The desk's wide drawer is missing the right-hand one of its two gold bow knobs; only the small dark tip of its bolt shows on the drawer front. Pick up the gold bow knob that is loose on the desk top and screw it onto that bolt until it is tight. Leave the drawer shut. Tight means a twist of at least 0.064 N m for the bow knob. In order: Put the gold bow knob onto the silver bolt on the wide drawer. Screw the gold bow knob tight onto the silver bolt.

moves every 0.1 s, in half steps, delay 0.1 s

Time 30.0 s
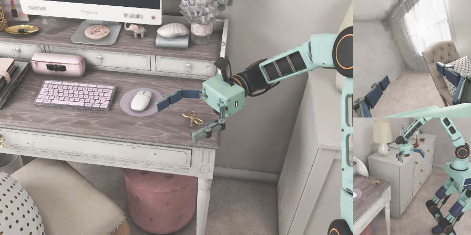C544 R503667425418508443444511582138e589604405

hold
R505506503502506493500
R512516507504516484496
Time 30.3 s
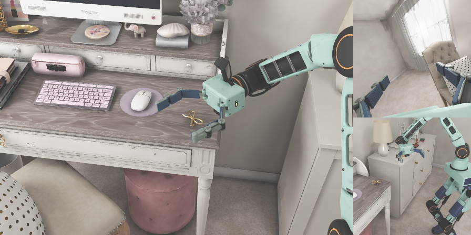C544 R503668425417510444446512583138e590603404

R520526514509526477500
R524534521511532470487
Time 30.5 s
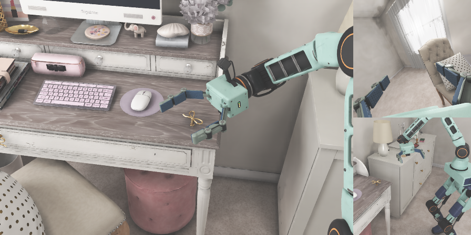C544 R505671426414518453455513588134e590599399

R525538527512536464500
R524536529514540464486
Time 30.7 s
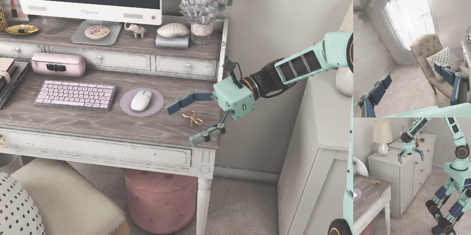C544 R508675429411531466469515594125e590595391

R520536532514540466500
R519536536512542466486
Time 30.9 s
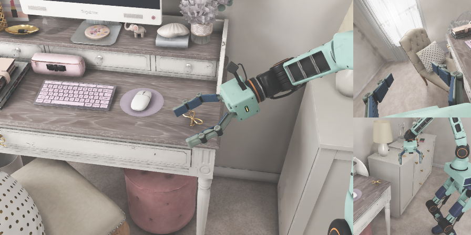C544 R510678432411541478482513597115e590592386

R516534539513542468500
R514534540515542469486
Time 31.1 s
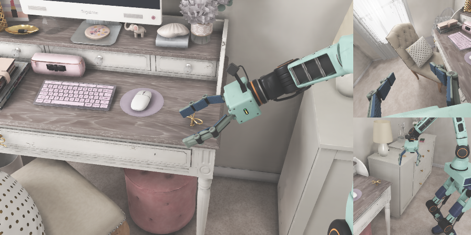C544 R512682436415552494499510599106e589589378

R513532542515544469500
R513532544513544470486
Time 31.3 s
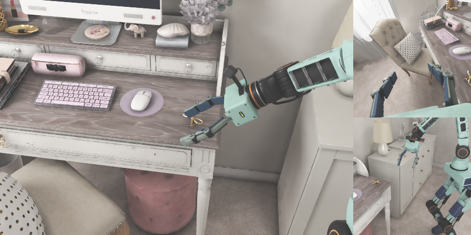C544 R514686442424563514520502598096e588586368

R511530543514544474500
R509530545516546473487
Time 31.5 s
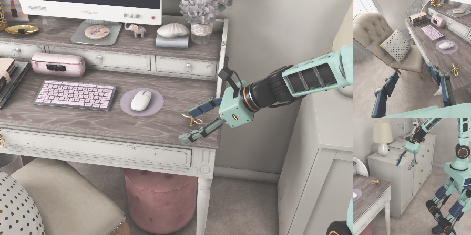C544 R515690447434569529536494593086e587585364

R509530545516546473500
R508530548516546475487
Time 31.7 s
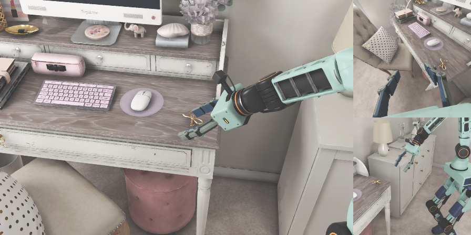C544 R517693452447573544550485585077e585585362

R504524542512536483500
R502516531504520491500
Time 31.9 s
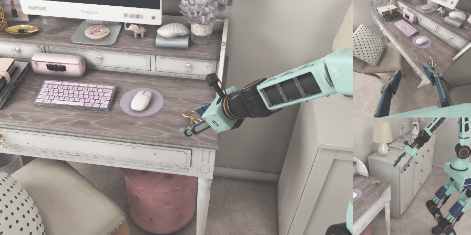C544 R517696457460574554560477576067e583585365

R501512522499510496500
R501512522495508497500e497508530
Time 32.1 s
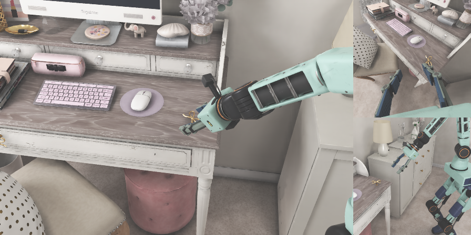C544 R518697459463574556563476574067e582586367

R500512523495508495500e502508532
R502514524495510495500
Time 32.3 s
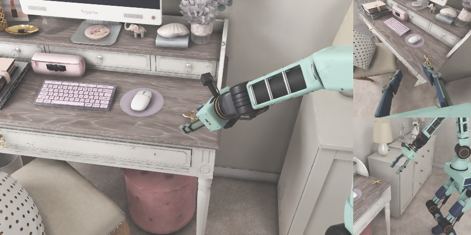C544 R518698461465575556564476573067e582586369

R501516522495508497500
R501512520496508499500
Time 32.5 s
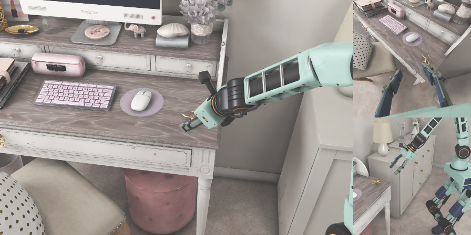C544 R518700464469577555567477570067e582588374

R504510524496508499490
R504522542486514495500
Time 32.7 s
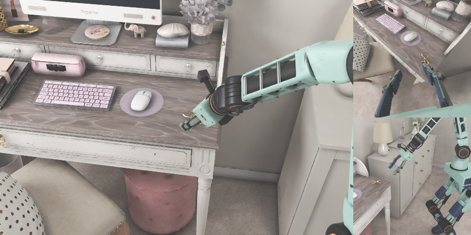C544 R519701466471579555569478569067e582589377

R505536569474520494500
R505546585463522493487
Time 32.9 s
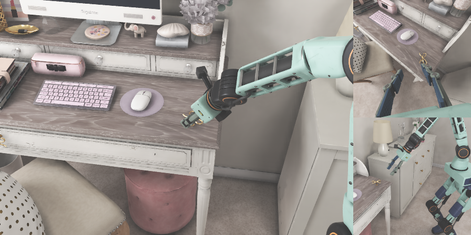C544 R519705473477584549574482565057e584594389

R503544586457522492500
R502542580456522490494
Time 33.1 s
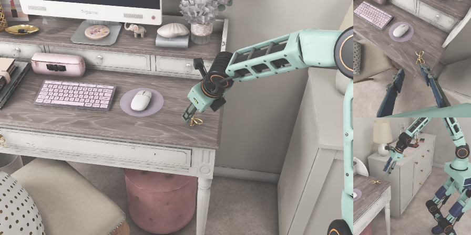C544 R519710482484592536578490561048e586603404

R503540576460520489500
R501534570464520488500
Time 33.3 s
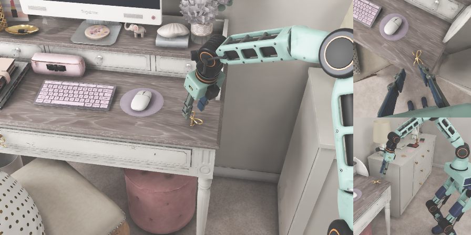C544 R519715490490597521583496556046e583616416

R501528560470518489500
R500524549477514489500
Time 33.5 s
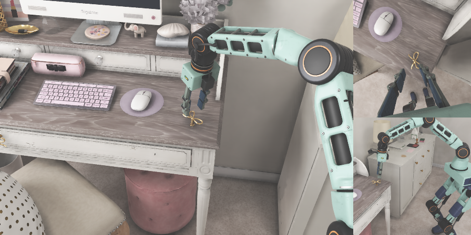C544 R519717496494599512585499552046e580622421

R501516537486510493500e453586535
R502510524493506496500e470562522
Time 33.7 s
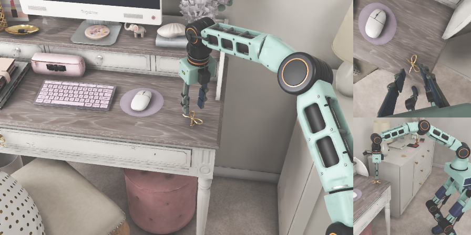C544 R519720501498600502588501547046e571639428

R503504514497504497500
R501502506500502498500
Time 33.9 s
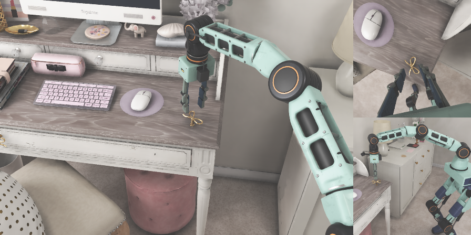C544 R519721502500600500589500546046e569643430

hold
hold
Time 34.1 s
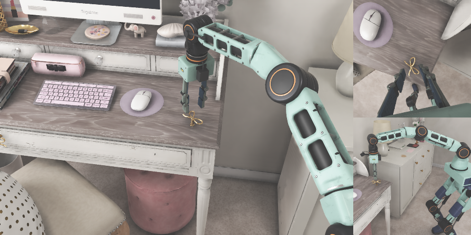C544 R519721502500600500589500546046e569644430

hold
hold
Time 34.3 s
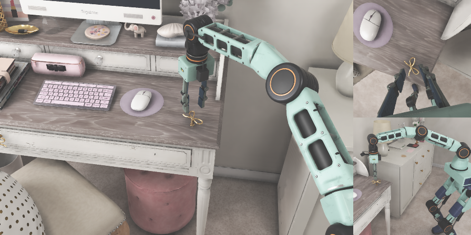C544 R519721502500600500589500546046e569644430

R500522498
R499546496498498499500
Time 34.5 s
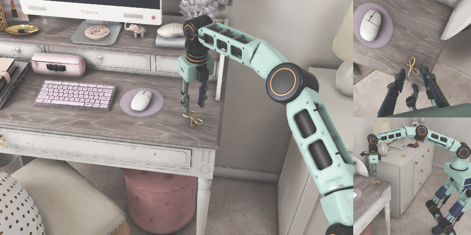C544 R519722502500600500589500546046e569644430

R499554496
R500546498500498500495
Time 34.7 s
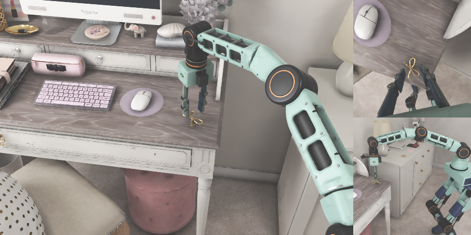C544 R519728502500600499588500547046e569647431

R502530500
R502518500
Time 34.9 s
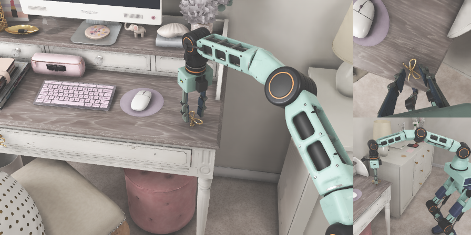C544 R519731502500600499588500547041e569647431

R500510500
hold
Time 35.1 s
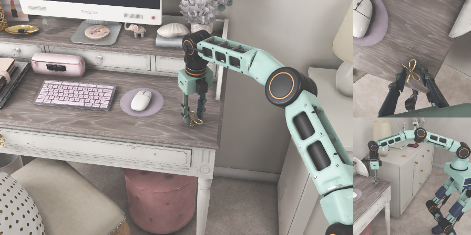C544 R519733502500600499588500547041e569648431

hold
R500500500500500500460
hold
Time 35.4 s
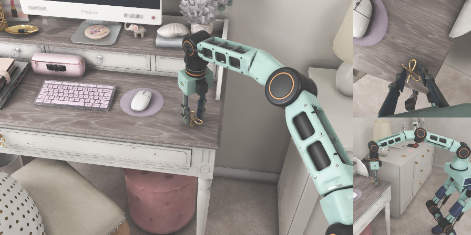C544 R519733502500600500588500547041e569648431

hold
hold
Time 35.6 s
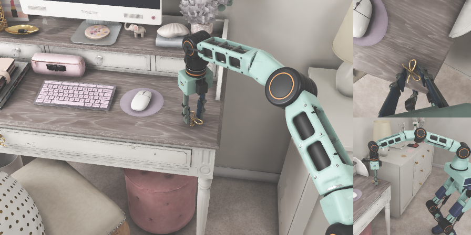C544 R519733502500600500588500547033e569648431

hold
hold
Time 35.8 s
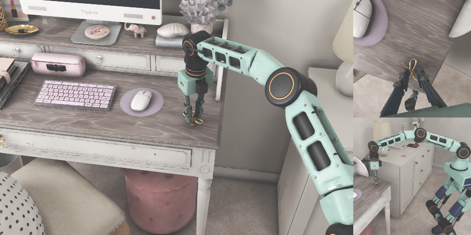C544 R519733502500600500588500547022e569648431

hold
hold
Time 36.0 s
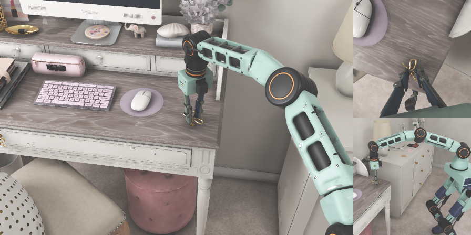C544 R519733502500600500588500547021e569648431

R498482499
R494464493502500500500
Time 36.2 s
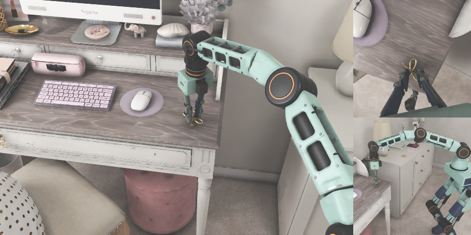C544 R519732502500600499588500547021e569647431

R482454480516494498500
R472456464530488497500
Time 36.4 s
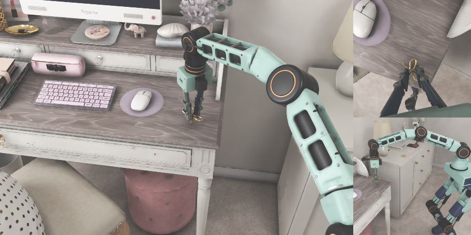C544 R517727500501600505587497549021e571641429

R462462446540486494500
R452474434543484491500
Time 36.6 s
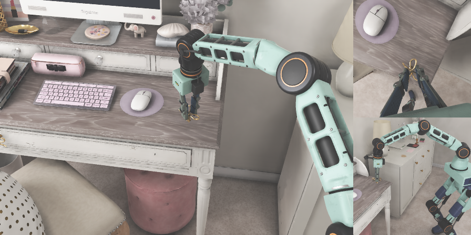C544 R514723495502598520584487552021e573627423

R447486429545482489500
R449494428547482488500
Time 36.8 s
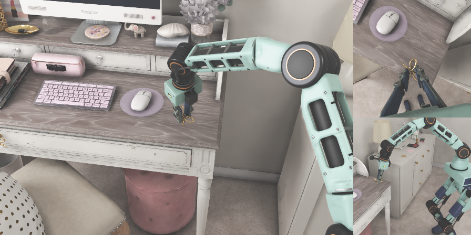C544 R509721489504594533581478554021e571622419

R450502426546484486500
R451510428544486485500
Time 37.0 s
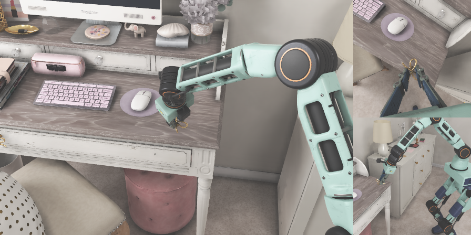C544 R503721479505584554575461554021e560611405

R452524434545488482500
R456536439547490482500
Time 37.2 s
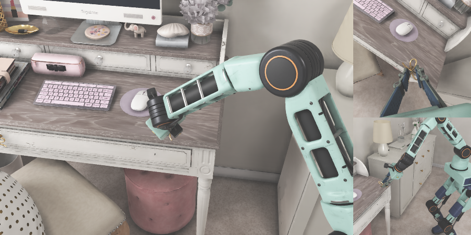C544 R498723472507573568569448550021e550611398

R461554450547490482500
R470568464547490480500
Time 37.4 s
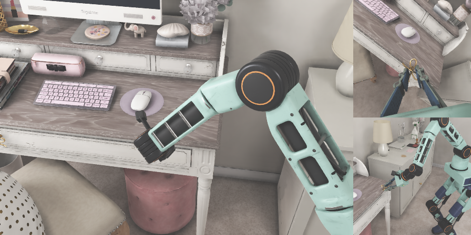C544 R493728467508560580564435542021e539617395

R480580476548490480500
R486584487548492480500e398640487
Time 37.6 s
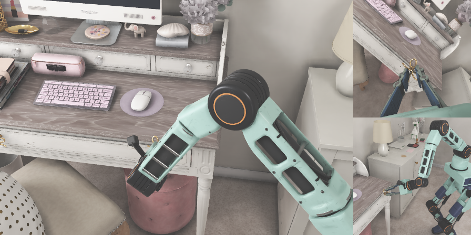C544 R491737464509544589557424532021e526629393

R495584497548494478500
R501584504546496478500
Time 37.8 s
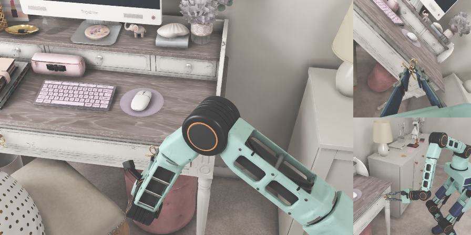C544 R489743463509531595551417522021e521637392

R503570503537496482500
R503554503528498487500
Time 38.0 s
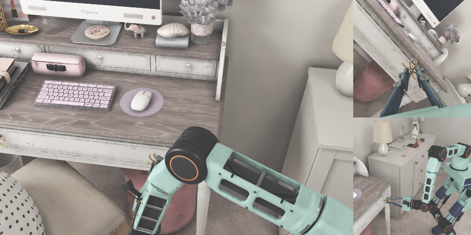C544 R489752464510514599544411508021e512656389

R505536503516500492500
R502526501507500496500
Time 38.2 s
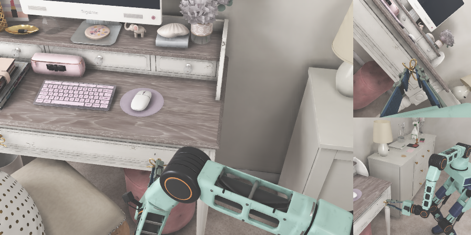C544 R489758464510503600540408499021e509672386

R502514501
R500508502
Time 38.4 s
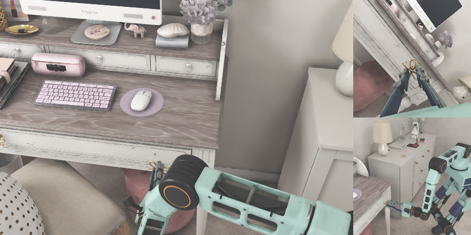C544 R490759464509502600540408498021e509674386

hold
hold
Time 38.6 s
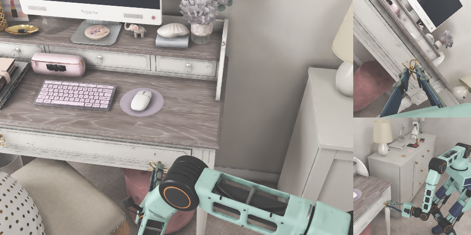C544 R490760464509502600540408498021e509675386

hold
R489506515502502500500
R479512530504504499500
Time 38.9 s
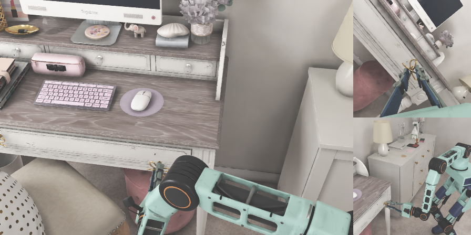C544 R489760464510502600540408498021e509676387

R479514538
R483510537502500500500
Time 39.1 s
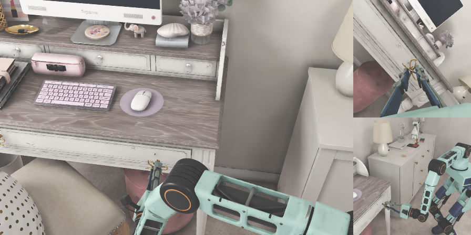C544 R487762468512500599539408496021e510681387

R491506531
R497504521
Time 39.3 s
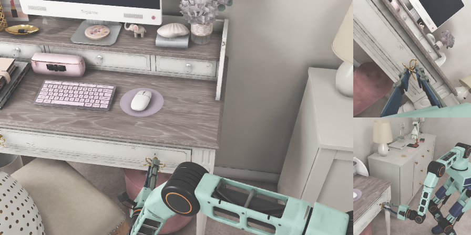C544 R485763473512499599539408495021e511684389

R499500513
R500500508
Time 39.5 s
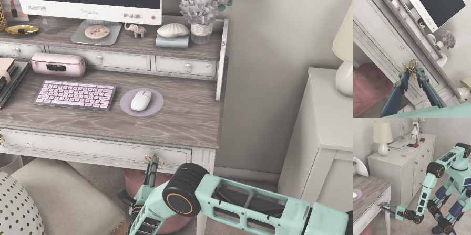C544 R485763474512500599539408495021e511684389

hold
hold
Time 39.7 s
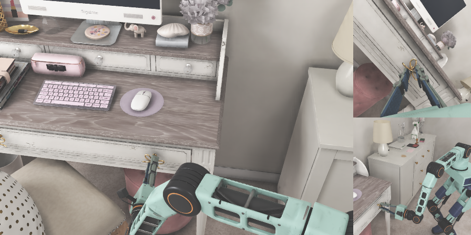C544 R485763475512499599539408495021e511684389

hold
R501500504
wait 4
R501500504500498502500
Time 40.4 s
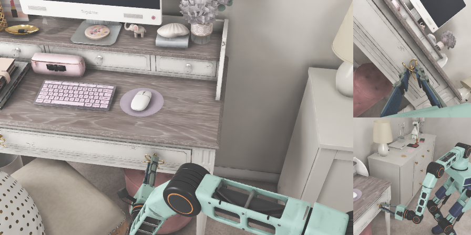C544 R485763475512499599539408495021e511684389

R503500505501496506500
R503500503504498507500
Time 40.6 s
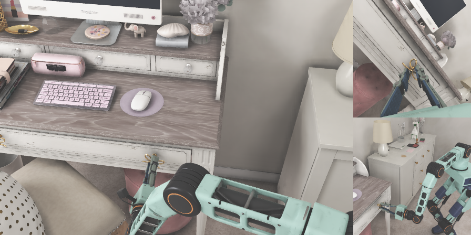C544 R485763475511499599540408495021e511684389

R501502504508504508500
R501500504506506509500
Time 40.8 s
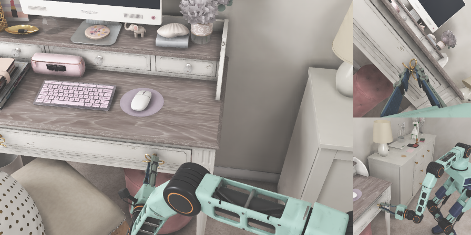C544 R485763475511498599543410494021e511686389

R501498504498504509500
R501498504492500510500
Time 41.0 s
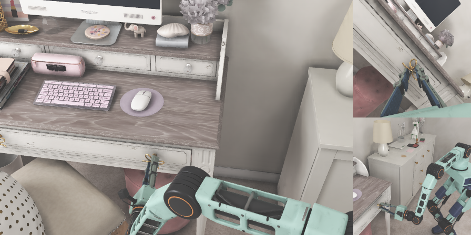C544 R485763475513497599545411492021e511686389

R503496503491496513500
R503496505496496517500
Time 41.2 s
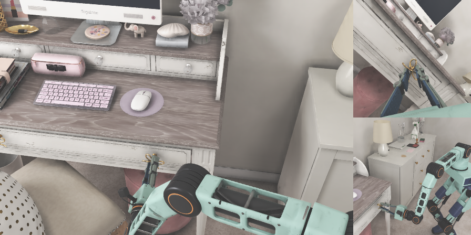C544 R485763475512501599549413495021e511682390

R501498506506500525500
R501500504512504532500
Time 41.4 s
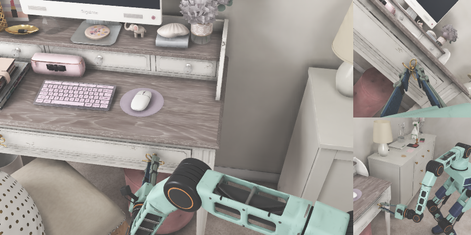C544 R485763475511502599555417496021e512682391

R501500504511502536500
R503500503510502539500
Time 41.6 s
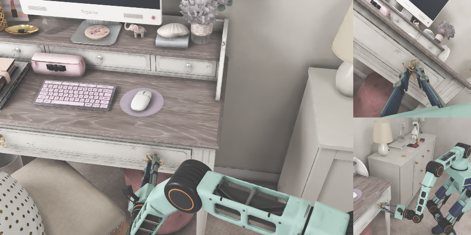C544 R485763475512500599565425492021e512684391

R503500503510502539500
R503500503507502529500
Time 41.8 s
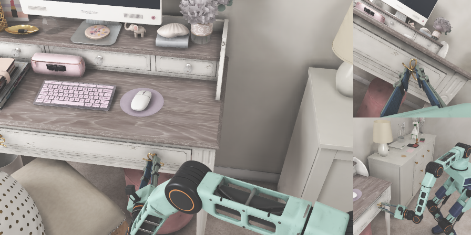C544 R485763475512499599576435490021e512685391

R503500503503500514500
hold
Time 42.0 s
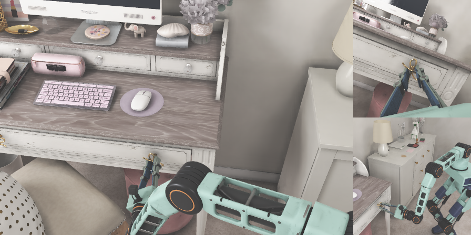C544 R485763475512498599581443489021e512685391

hold
R500500498
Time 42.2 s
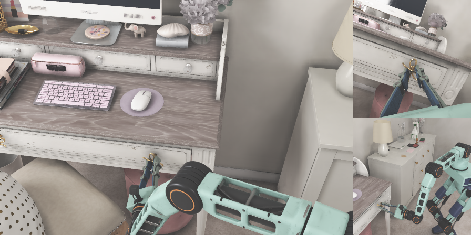C544 R485763475512498599581443490021e512685391

R501500496
hold
hold
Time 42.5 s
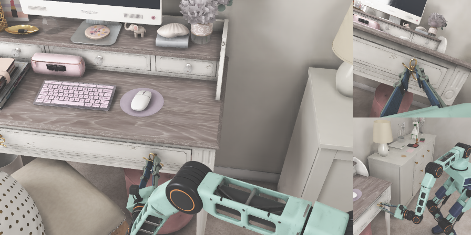C544 R485763475511498599581443490021e512685391

hold
R502500500504502517500
R503500503506502533500
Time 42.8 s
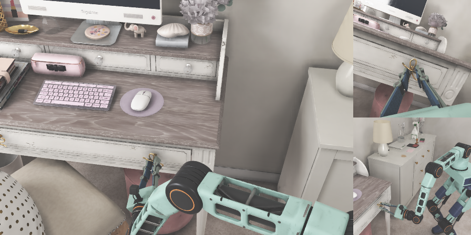C544 R485763475512498599581443490021e512685391

R503500505508502539500
R503500505508502539500
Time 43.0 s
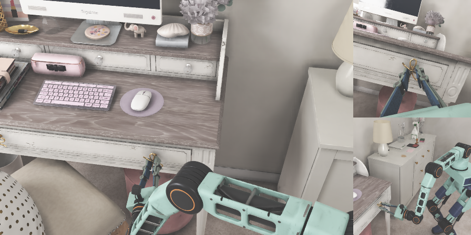C544 R485763475512498599588454489021e513686392

R503500505507502537500
R503500505507502535521
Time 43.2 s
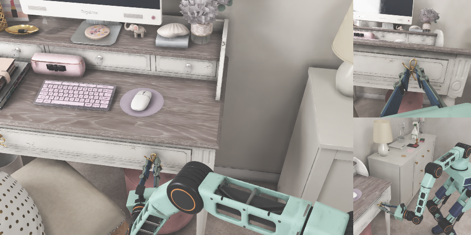C544 R485763475512497599595471488021e513687393

R503500505504502524500
hold
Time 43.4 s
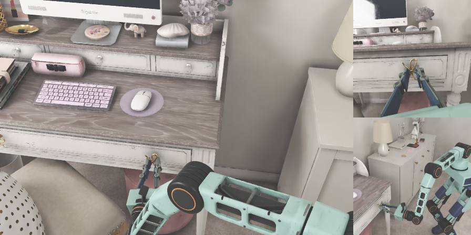C544 R485763475512497599597481487023e514687393

hold
R500500498500502500520
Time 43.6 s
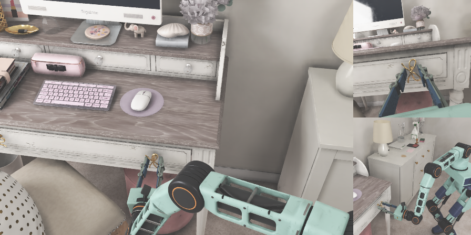C544 R486763476513497599598485487042e514687393

R506498499498502500500
R510494499494504500526
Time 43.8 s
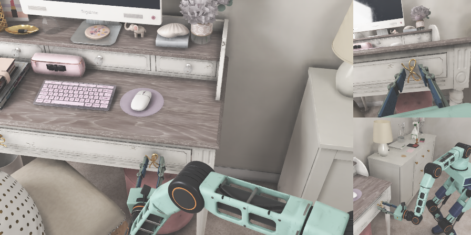C544 R486763475514497599598485486054e514687394

R513480501495504495500
R516466498498502490500
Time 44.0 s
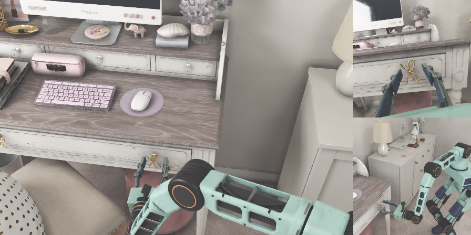C544 R487762476515499599597484485074e514683395

R528454495498500490500
R542452494498500490500
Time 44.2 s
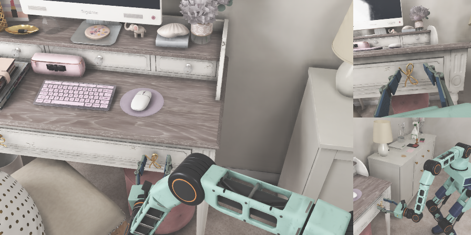C544 R489758475515500599597480485074e514677396

R556474492499502490500
R564506490499502488500
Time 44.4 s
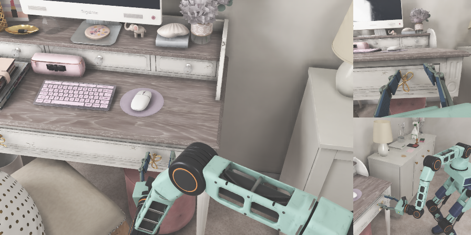C544 R494753474515500599596476486074e515671397

R549538492499502488500
R526558496499502490500
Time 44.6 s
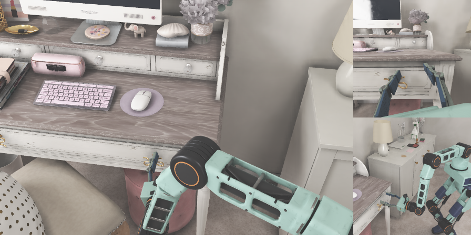C544 R499754474515500599595473486074e515671398

R490564502499502490500
R460552506499500488500
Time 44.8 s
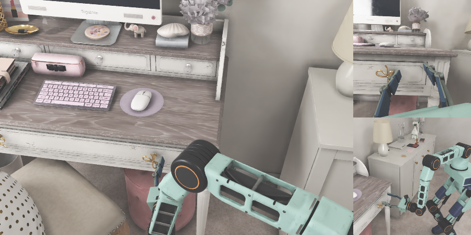C544 R502762473516500599594468485074e515680397

R438522509497500488500
R431492511497498488500
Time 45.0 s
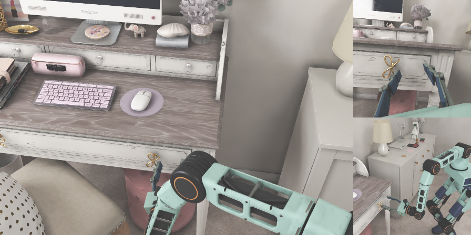C544 R497767474516499599592464485074e515686395

R442458508498498490500
R466438504498498490500
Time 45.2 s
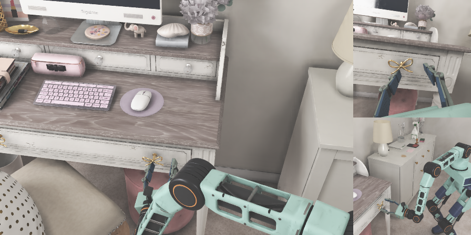C544 R490765475516499599590460485074e514685394

R500430500498498490500
R530438497498500490500
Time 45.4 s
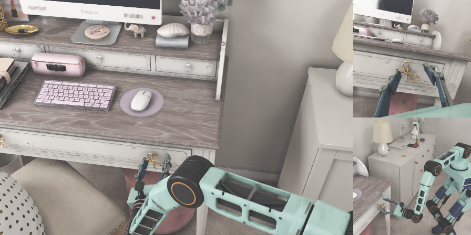C544 R487757476516499599589456486074e513677394

R554462493499500490500
R565492490499500488500
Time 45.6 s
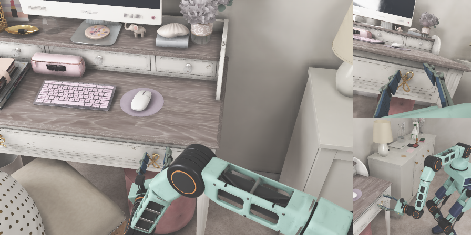C544 R491751475515500599587453486074e514669395

R558528492499502488500
R536552497499502490500
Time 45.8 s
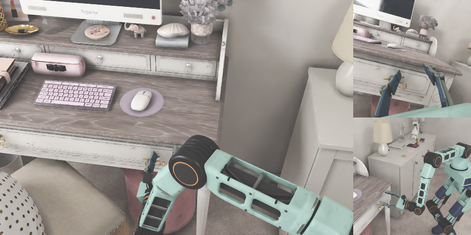C544 R497751474515500599585450487074e514668396

R504562501499502490500
R472558505499502488500
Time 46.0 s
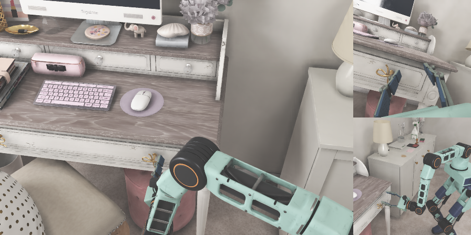C544 R502758474515499599583445487074e515676396

R444536508497500488500
R432508509498500490500
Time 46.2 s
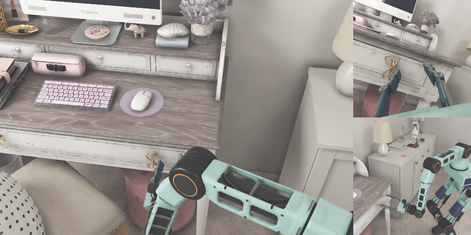C544 R497764474516499599580441486074e514683395

R436474508498498490500
R452448508497498488500
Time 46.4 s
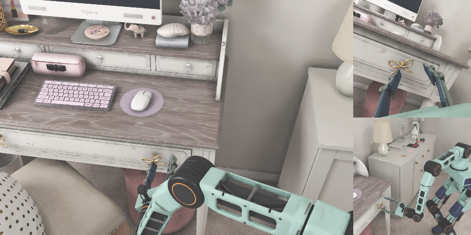C544 R490763475517499599578438486074e513684393

R484430504498498490500
R516432496498498490500
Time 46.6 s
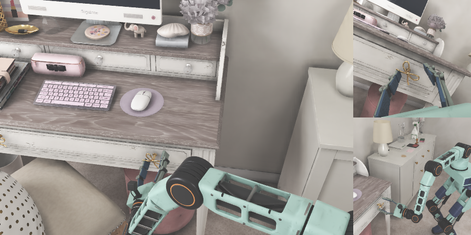C544 R486759476516499599576436487074e513681393

R544450493497500488500e502426501
R562478491499500488500
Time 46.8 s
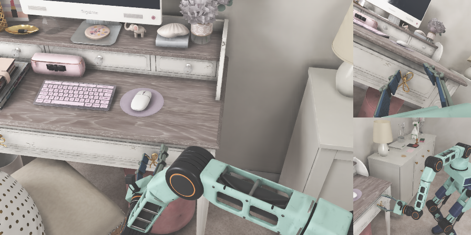C544 R488750475515500599573432489074e513669393

R562514491499500490500
R548544494499502490500
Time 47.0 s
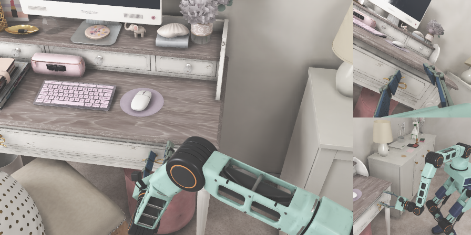C544 R494748475515500599570429489074e513666394

R516562500499502488500
R484564504499502488500
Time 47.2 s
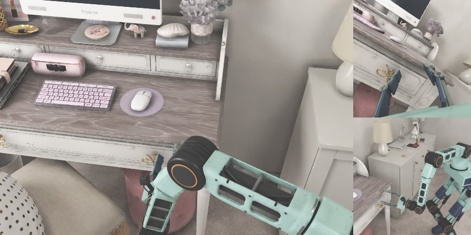C544 R499753474515500599567427490074e513669394

R454548507498500490500
R436522510498500490500
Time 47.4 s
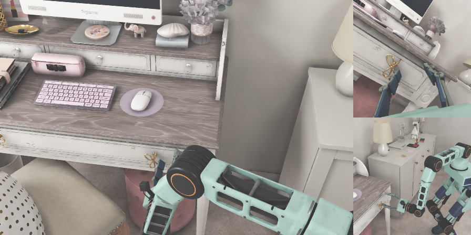C544 R497761475516499599563423489074e513680393

R432486509498500490500
R442458508497498488500
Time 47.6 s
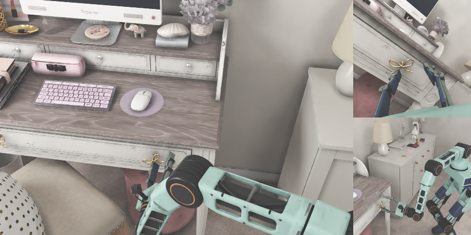C544 R490762476517499599560421489074e512683392

R468436506497498488500
R500430500498498490500
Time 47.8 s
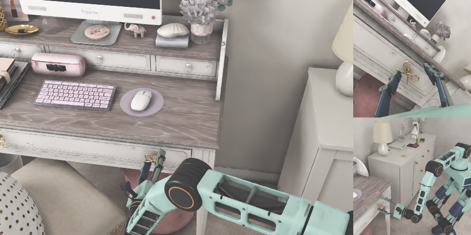C544 R484756476516499599556418490074e512678391

R532442494498498490500
R556464492499500490500
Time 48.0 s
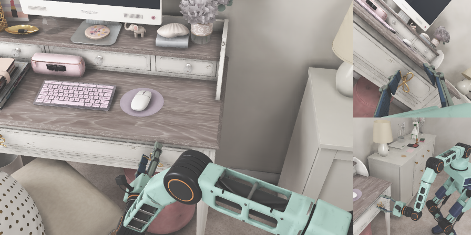C544 R485749476515500599553416492074e512669392

R562500493499502490500
R554532493499502488500
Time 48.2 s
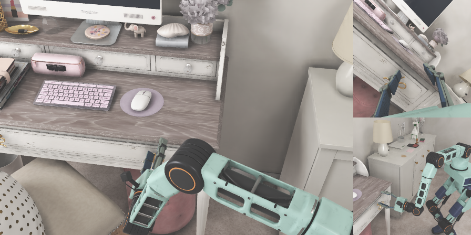C544 R492746475515500599550414492074e513666393

R530556495499502488500
R506566499499500490500
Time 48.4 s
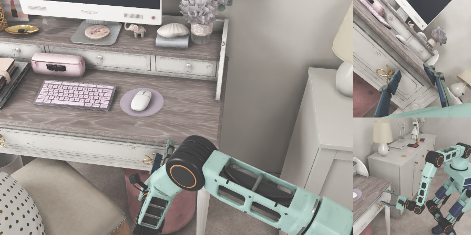C544 R496749475515500599547412493074e513667393

R496542501499500494500
R498514500
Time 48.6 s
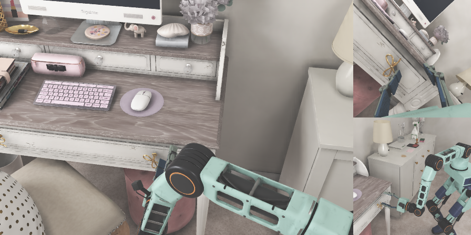C544 R497758474515499599543410493074e512676393

hold
hold
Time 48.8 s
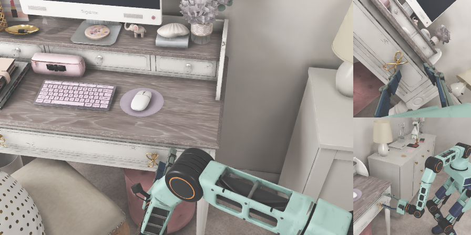C544 R497758475516499599542410493074e512676393

R470514505499500496500
R441524511500500492500
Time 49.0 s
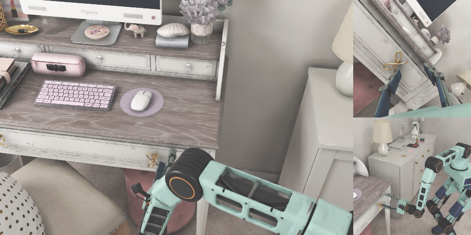C544 R496758475516500599542410493074e512678392

R428504510499500490500
R434474508497498488500
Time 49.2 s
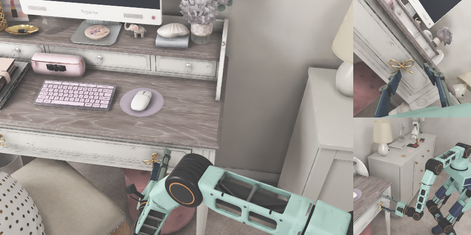C544 R489761476516499599539408493074e512683391

R454444505497498488500
R484432502498498490500
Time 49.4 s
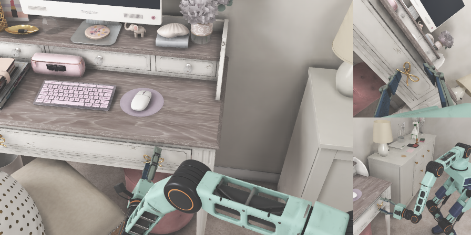C544 R482757477516499599534406494074e511680390

R520436497498498490500
R548454494497500488500
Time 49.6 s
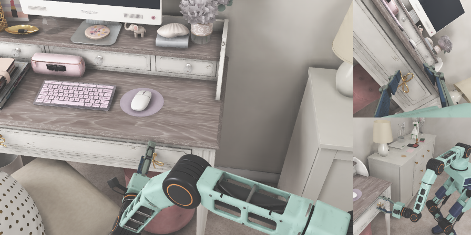C544 R481751477516499599532405494074e511676390

R560486493499502488500
R558520492499502490500
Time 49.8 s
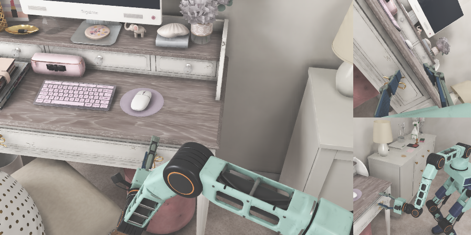C544 R488745476515500599527404496074e512666391

R542550494499502490500
R516564498499500490500
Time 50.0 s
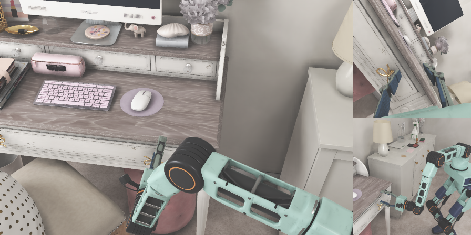C544 R493749475515500599523403496074e512669392

R481562505499500488500
R452550508497500488500
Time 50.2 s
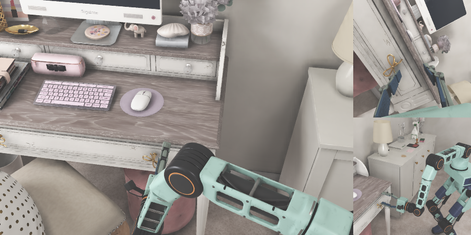C544 R494756475515499599519402496074e512677391

R435520510498500490500
R430488509498500490500
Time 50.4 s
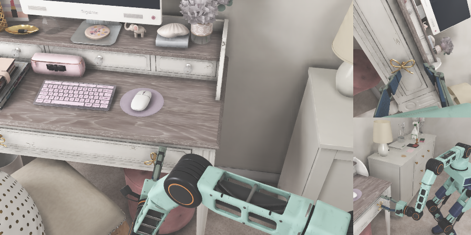C544 R488760476516499599514401497074e511683390

R444456508497498488500
R470436505497498488500
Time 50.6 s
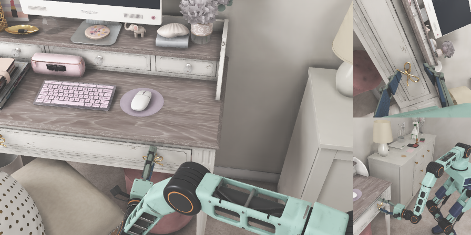C544 R480758477517499599510401497074e511682389

R504432501498498490500
R533444494498498490500
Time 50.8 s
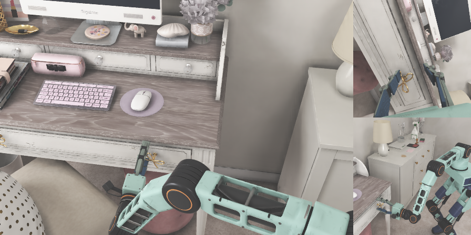C544 R478750478516499599506400498074e510674389

R558474492499500490500
R564504492499502490500
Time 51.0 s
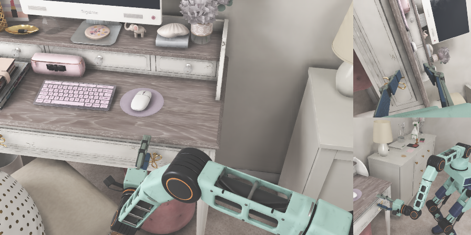C544 R482746477515500599503400499074e511670390

R550538494499502488500
R526560496499502488500
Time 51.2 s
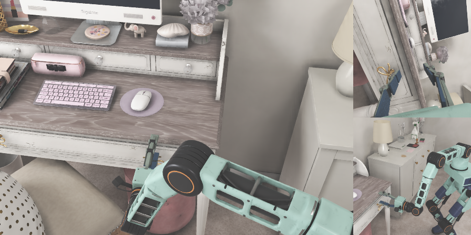C544 R489746476515500599499400500074e511667390

R494568501499502490500
R465560507498500490500
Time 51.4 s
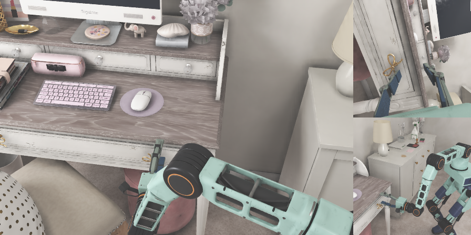C544 R492754476516499599494400500074e511676391

R440534509497500488500
R430502509497500488500
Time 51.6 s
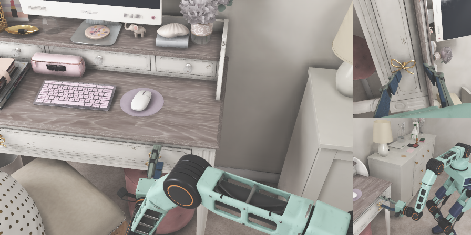C544 R487760477516499599490401501074e511684389

R436468510498498490500
R456444507498496490500
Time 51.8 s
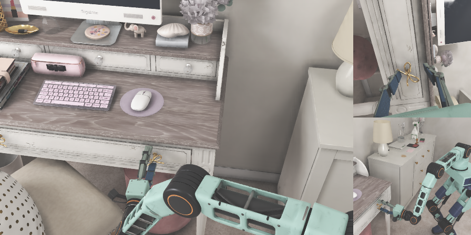C544 R479759478517499599485401501074e511685388

R490434501498498490500
R519438495498498490500
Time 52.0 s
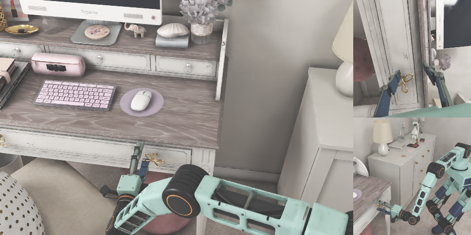C544 R476752478516499599481402502074e510678388

R548462494497500488500
R562490493499500488500e502458501
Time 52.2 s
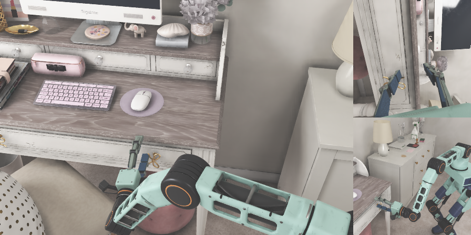C544 R479746477515500599478403503074e510670389

R558526492499502488500e500500500
R539552492499502490500e498538500
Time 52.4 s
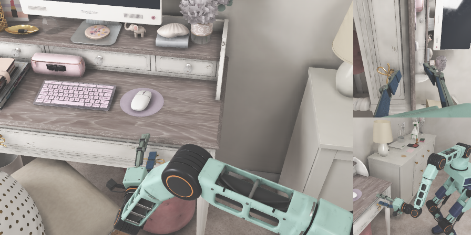C544 R484746477515500599474403504074e510668389

R510568499499502490500
R479568505499500488500
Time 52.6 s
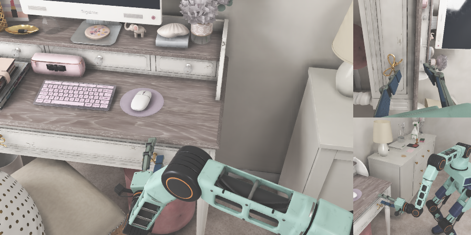C544 R489753476515499599470405504074e510676389

R448548507497500488500
R430518509498500490500
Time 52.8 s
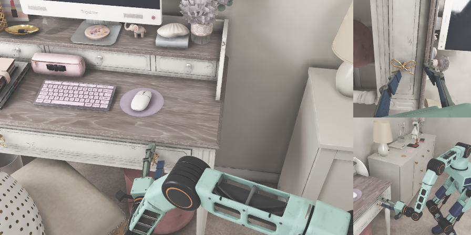C544 R486760477516499599465406505074e511685388

R433482511498498490500
R447456509498498490500
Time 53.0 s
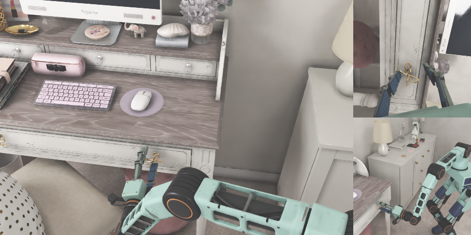C544 R478760478517499599462408505074e511689387

R476438504498498490500
R506436499498498490500
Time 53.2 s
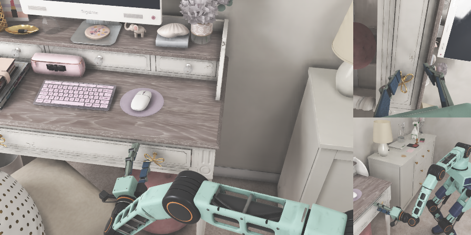C544 R474756479516499599459409506074e510687387

R538452495497498488500
R558476492497500488500
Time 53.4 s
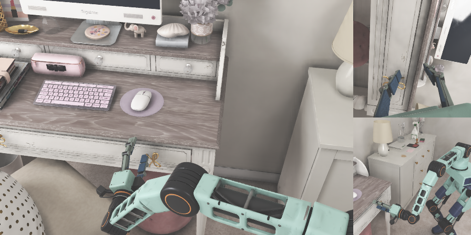C544 R475748478515500599455411507074e509674387

R562512491499502490500
R550542494499502490500
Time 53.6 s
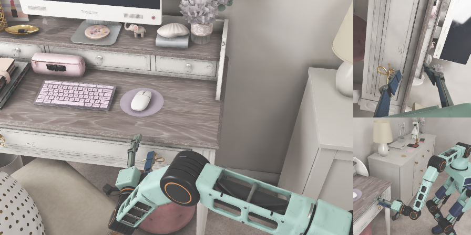C544 R482746477515500599451413507074e510671388

R524566498499502488500
R496570501499502488500
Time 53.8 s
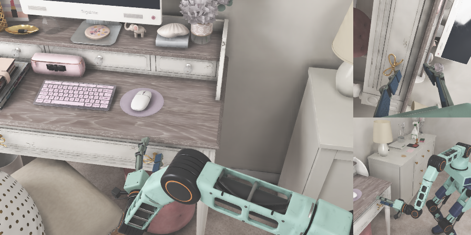C544 R486752477515500599447416508074e510676388

R472554503499500488500
R464530505498500490478
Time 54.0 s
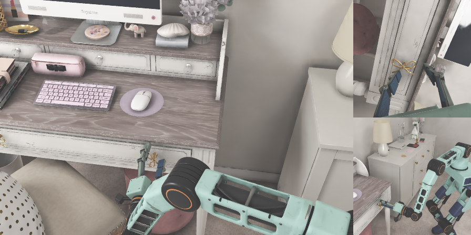C544 R485760477516499599443418508074e510685388

R488512501
R514504497500498498460
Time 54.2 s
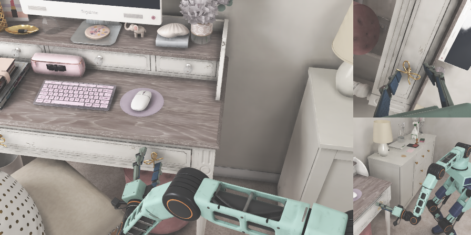C544 R482762478516499599441420509072e511687387

R519502495500498500500
R512504497
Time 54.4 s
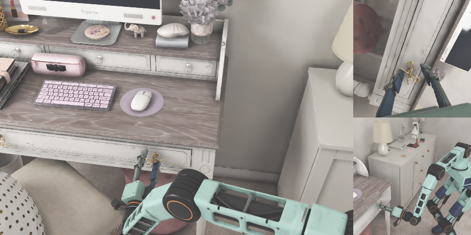C544 R483762477516499599440420509050e511687387

R504504499
hold
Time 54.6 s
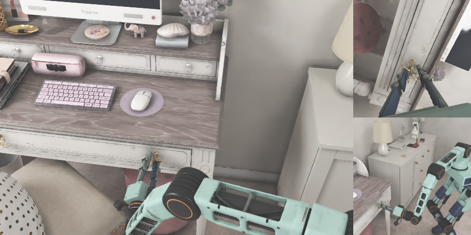C544 R485763477515499599440420509032e511686388

hold
R500500500500500500468
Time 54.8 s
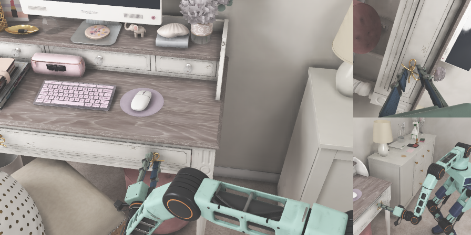C544 R485763477516499599440420509032e511686388

hold
hold
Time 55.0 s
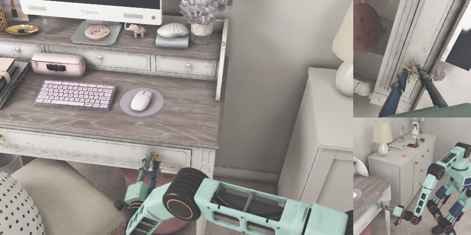C544 R485763477516499599440420509026e511686388

hold
hold
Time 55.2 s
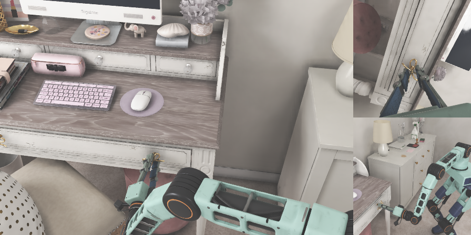C544 R485763477516499599440420509022e511686388

hold
hold
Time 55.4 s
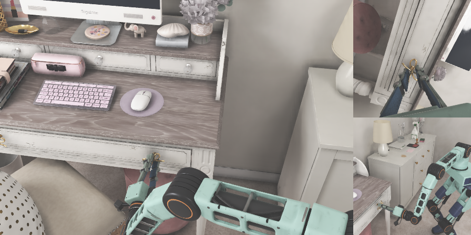C544 R485763477516500599440420509021e511686388

hold
R499500502506500533500
R501500504511500567500
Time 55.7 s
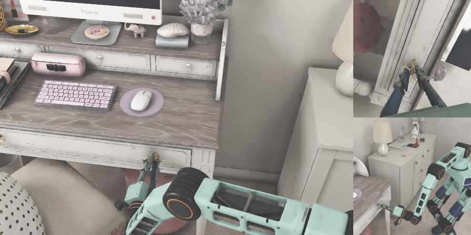C544 R485763477516500599449415508021e511686388

R501498504515500583500
R501500504515500585500
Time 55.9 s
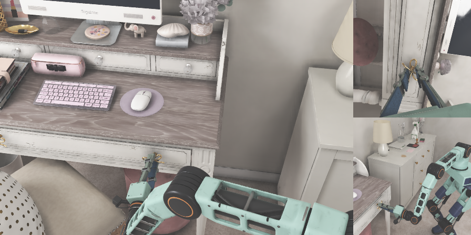C544 R485763477516500599477403503021e511686389

R501500504513500577500
R501500504511500561500
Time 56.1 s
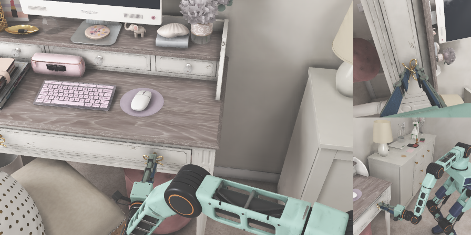C544 R485763477515500599500400500021e512686390

R501500504508500548500
R501500504507500535500
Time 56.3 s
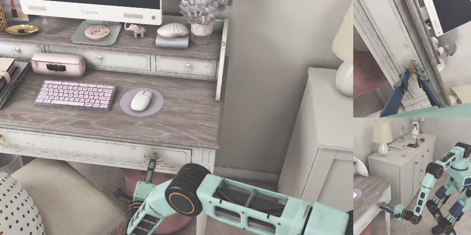C544 R485763477515500599524403496021e512686391

R501500504504502526500
R501500504504502516500
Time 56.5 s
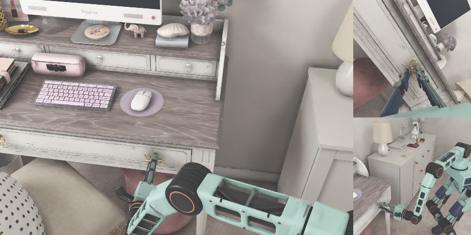C544 R485763477515500599533406495021e512686391

R501500504502500510500
hold
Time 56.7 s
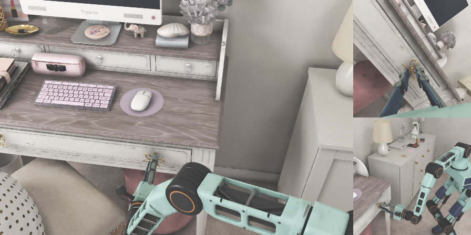C544 R485763477515500599536407494021e512686391

hold
R500500500500500500500
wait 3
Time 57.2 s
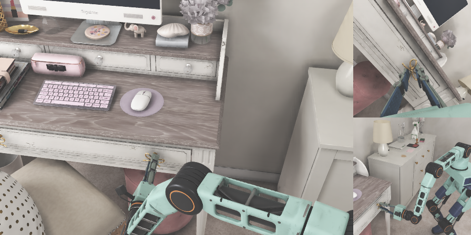C544 R485763477515500599537407494021e512686391

R500500500500500500531
hold
hold
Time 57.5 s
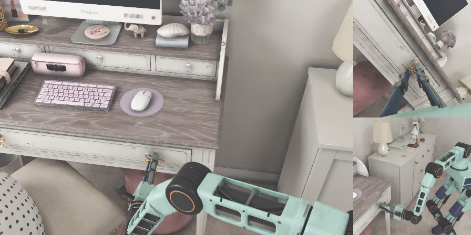C544 R485763477515500599537407494024e512686391

hold
hold
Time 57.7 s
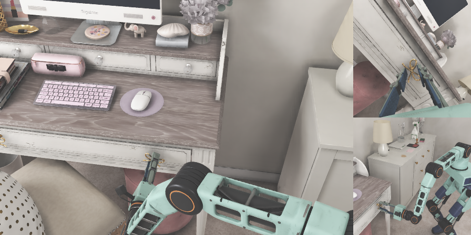C544 R485763477515500599537407494041e512686391

hold
hold
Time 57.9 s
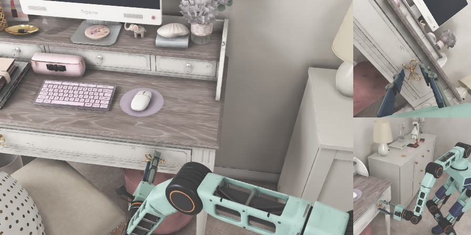C544 R485763477515500599537407494052e512686391

R499500494
R499500486500500500506
R495498470
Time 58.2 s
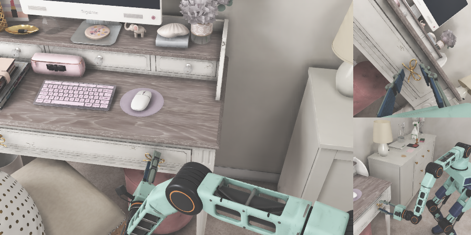C544 R485763476515500599537407494052e512685391

R493498456500500500510
R489494441
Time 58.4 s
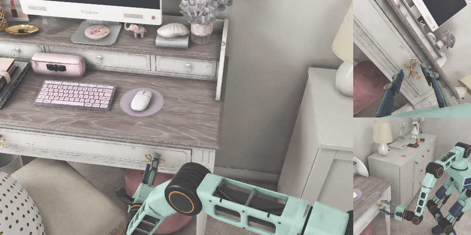C544 R485763474515500599537407494058e512685390

R488490427502502500506
R486484419
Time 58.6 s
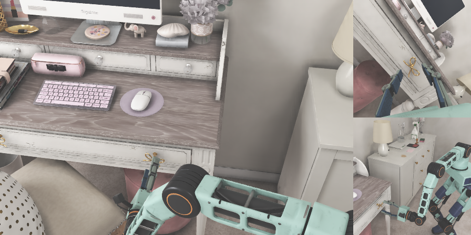C544 R483762465515500599537407494066e509683385

R488482420
R490482435
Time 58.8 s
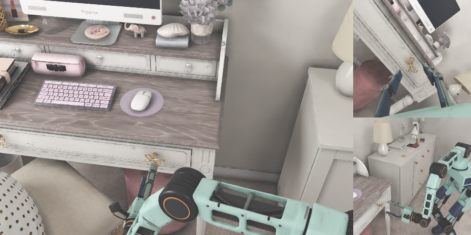C544 R482761458515499599537407494070e508682383

R493488454
R497496478
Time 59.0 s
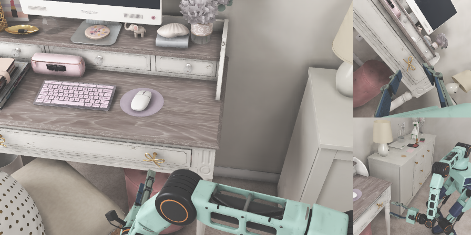C544 R481759450515499599537407494070e506679379

R498498492
hold
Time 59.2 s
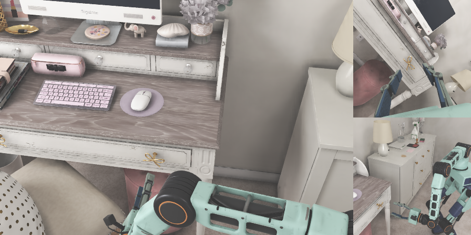C544 R480758448516499599537407494070e506679379

R500500500
hold
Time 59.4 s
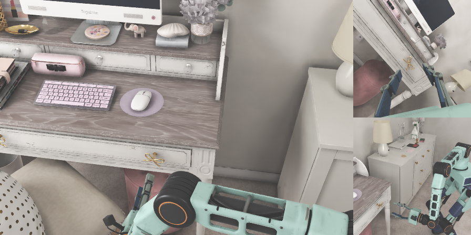C544 R480758448516499599537407493070e506679379

hold
hold
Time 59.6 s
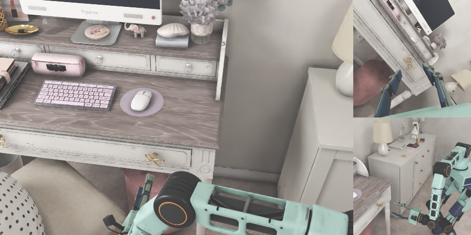C544 R480758448516499599536407493070e506679379

hold
hold
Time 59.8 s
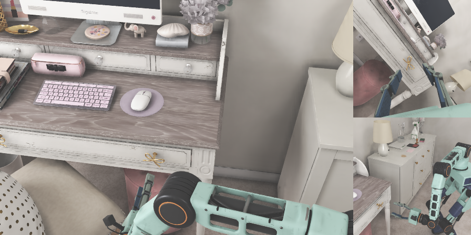C544 R480758448516499599536407493070e506679379

hold
hold
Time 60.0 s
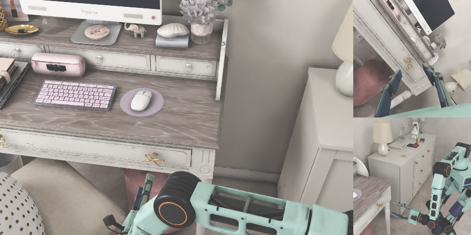C544 R480758448516499599536407493070e506679379

done
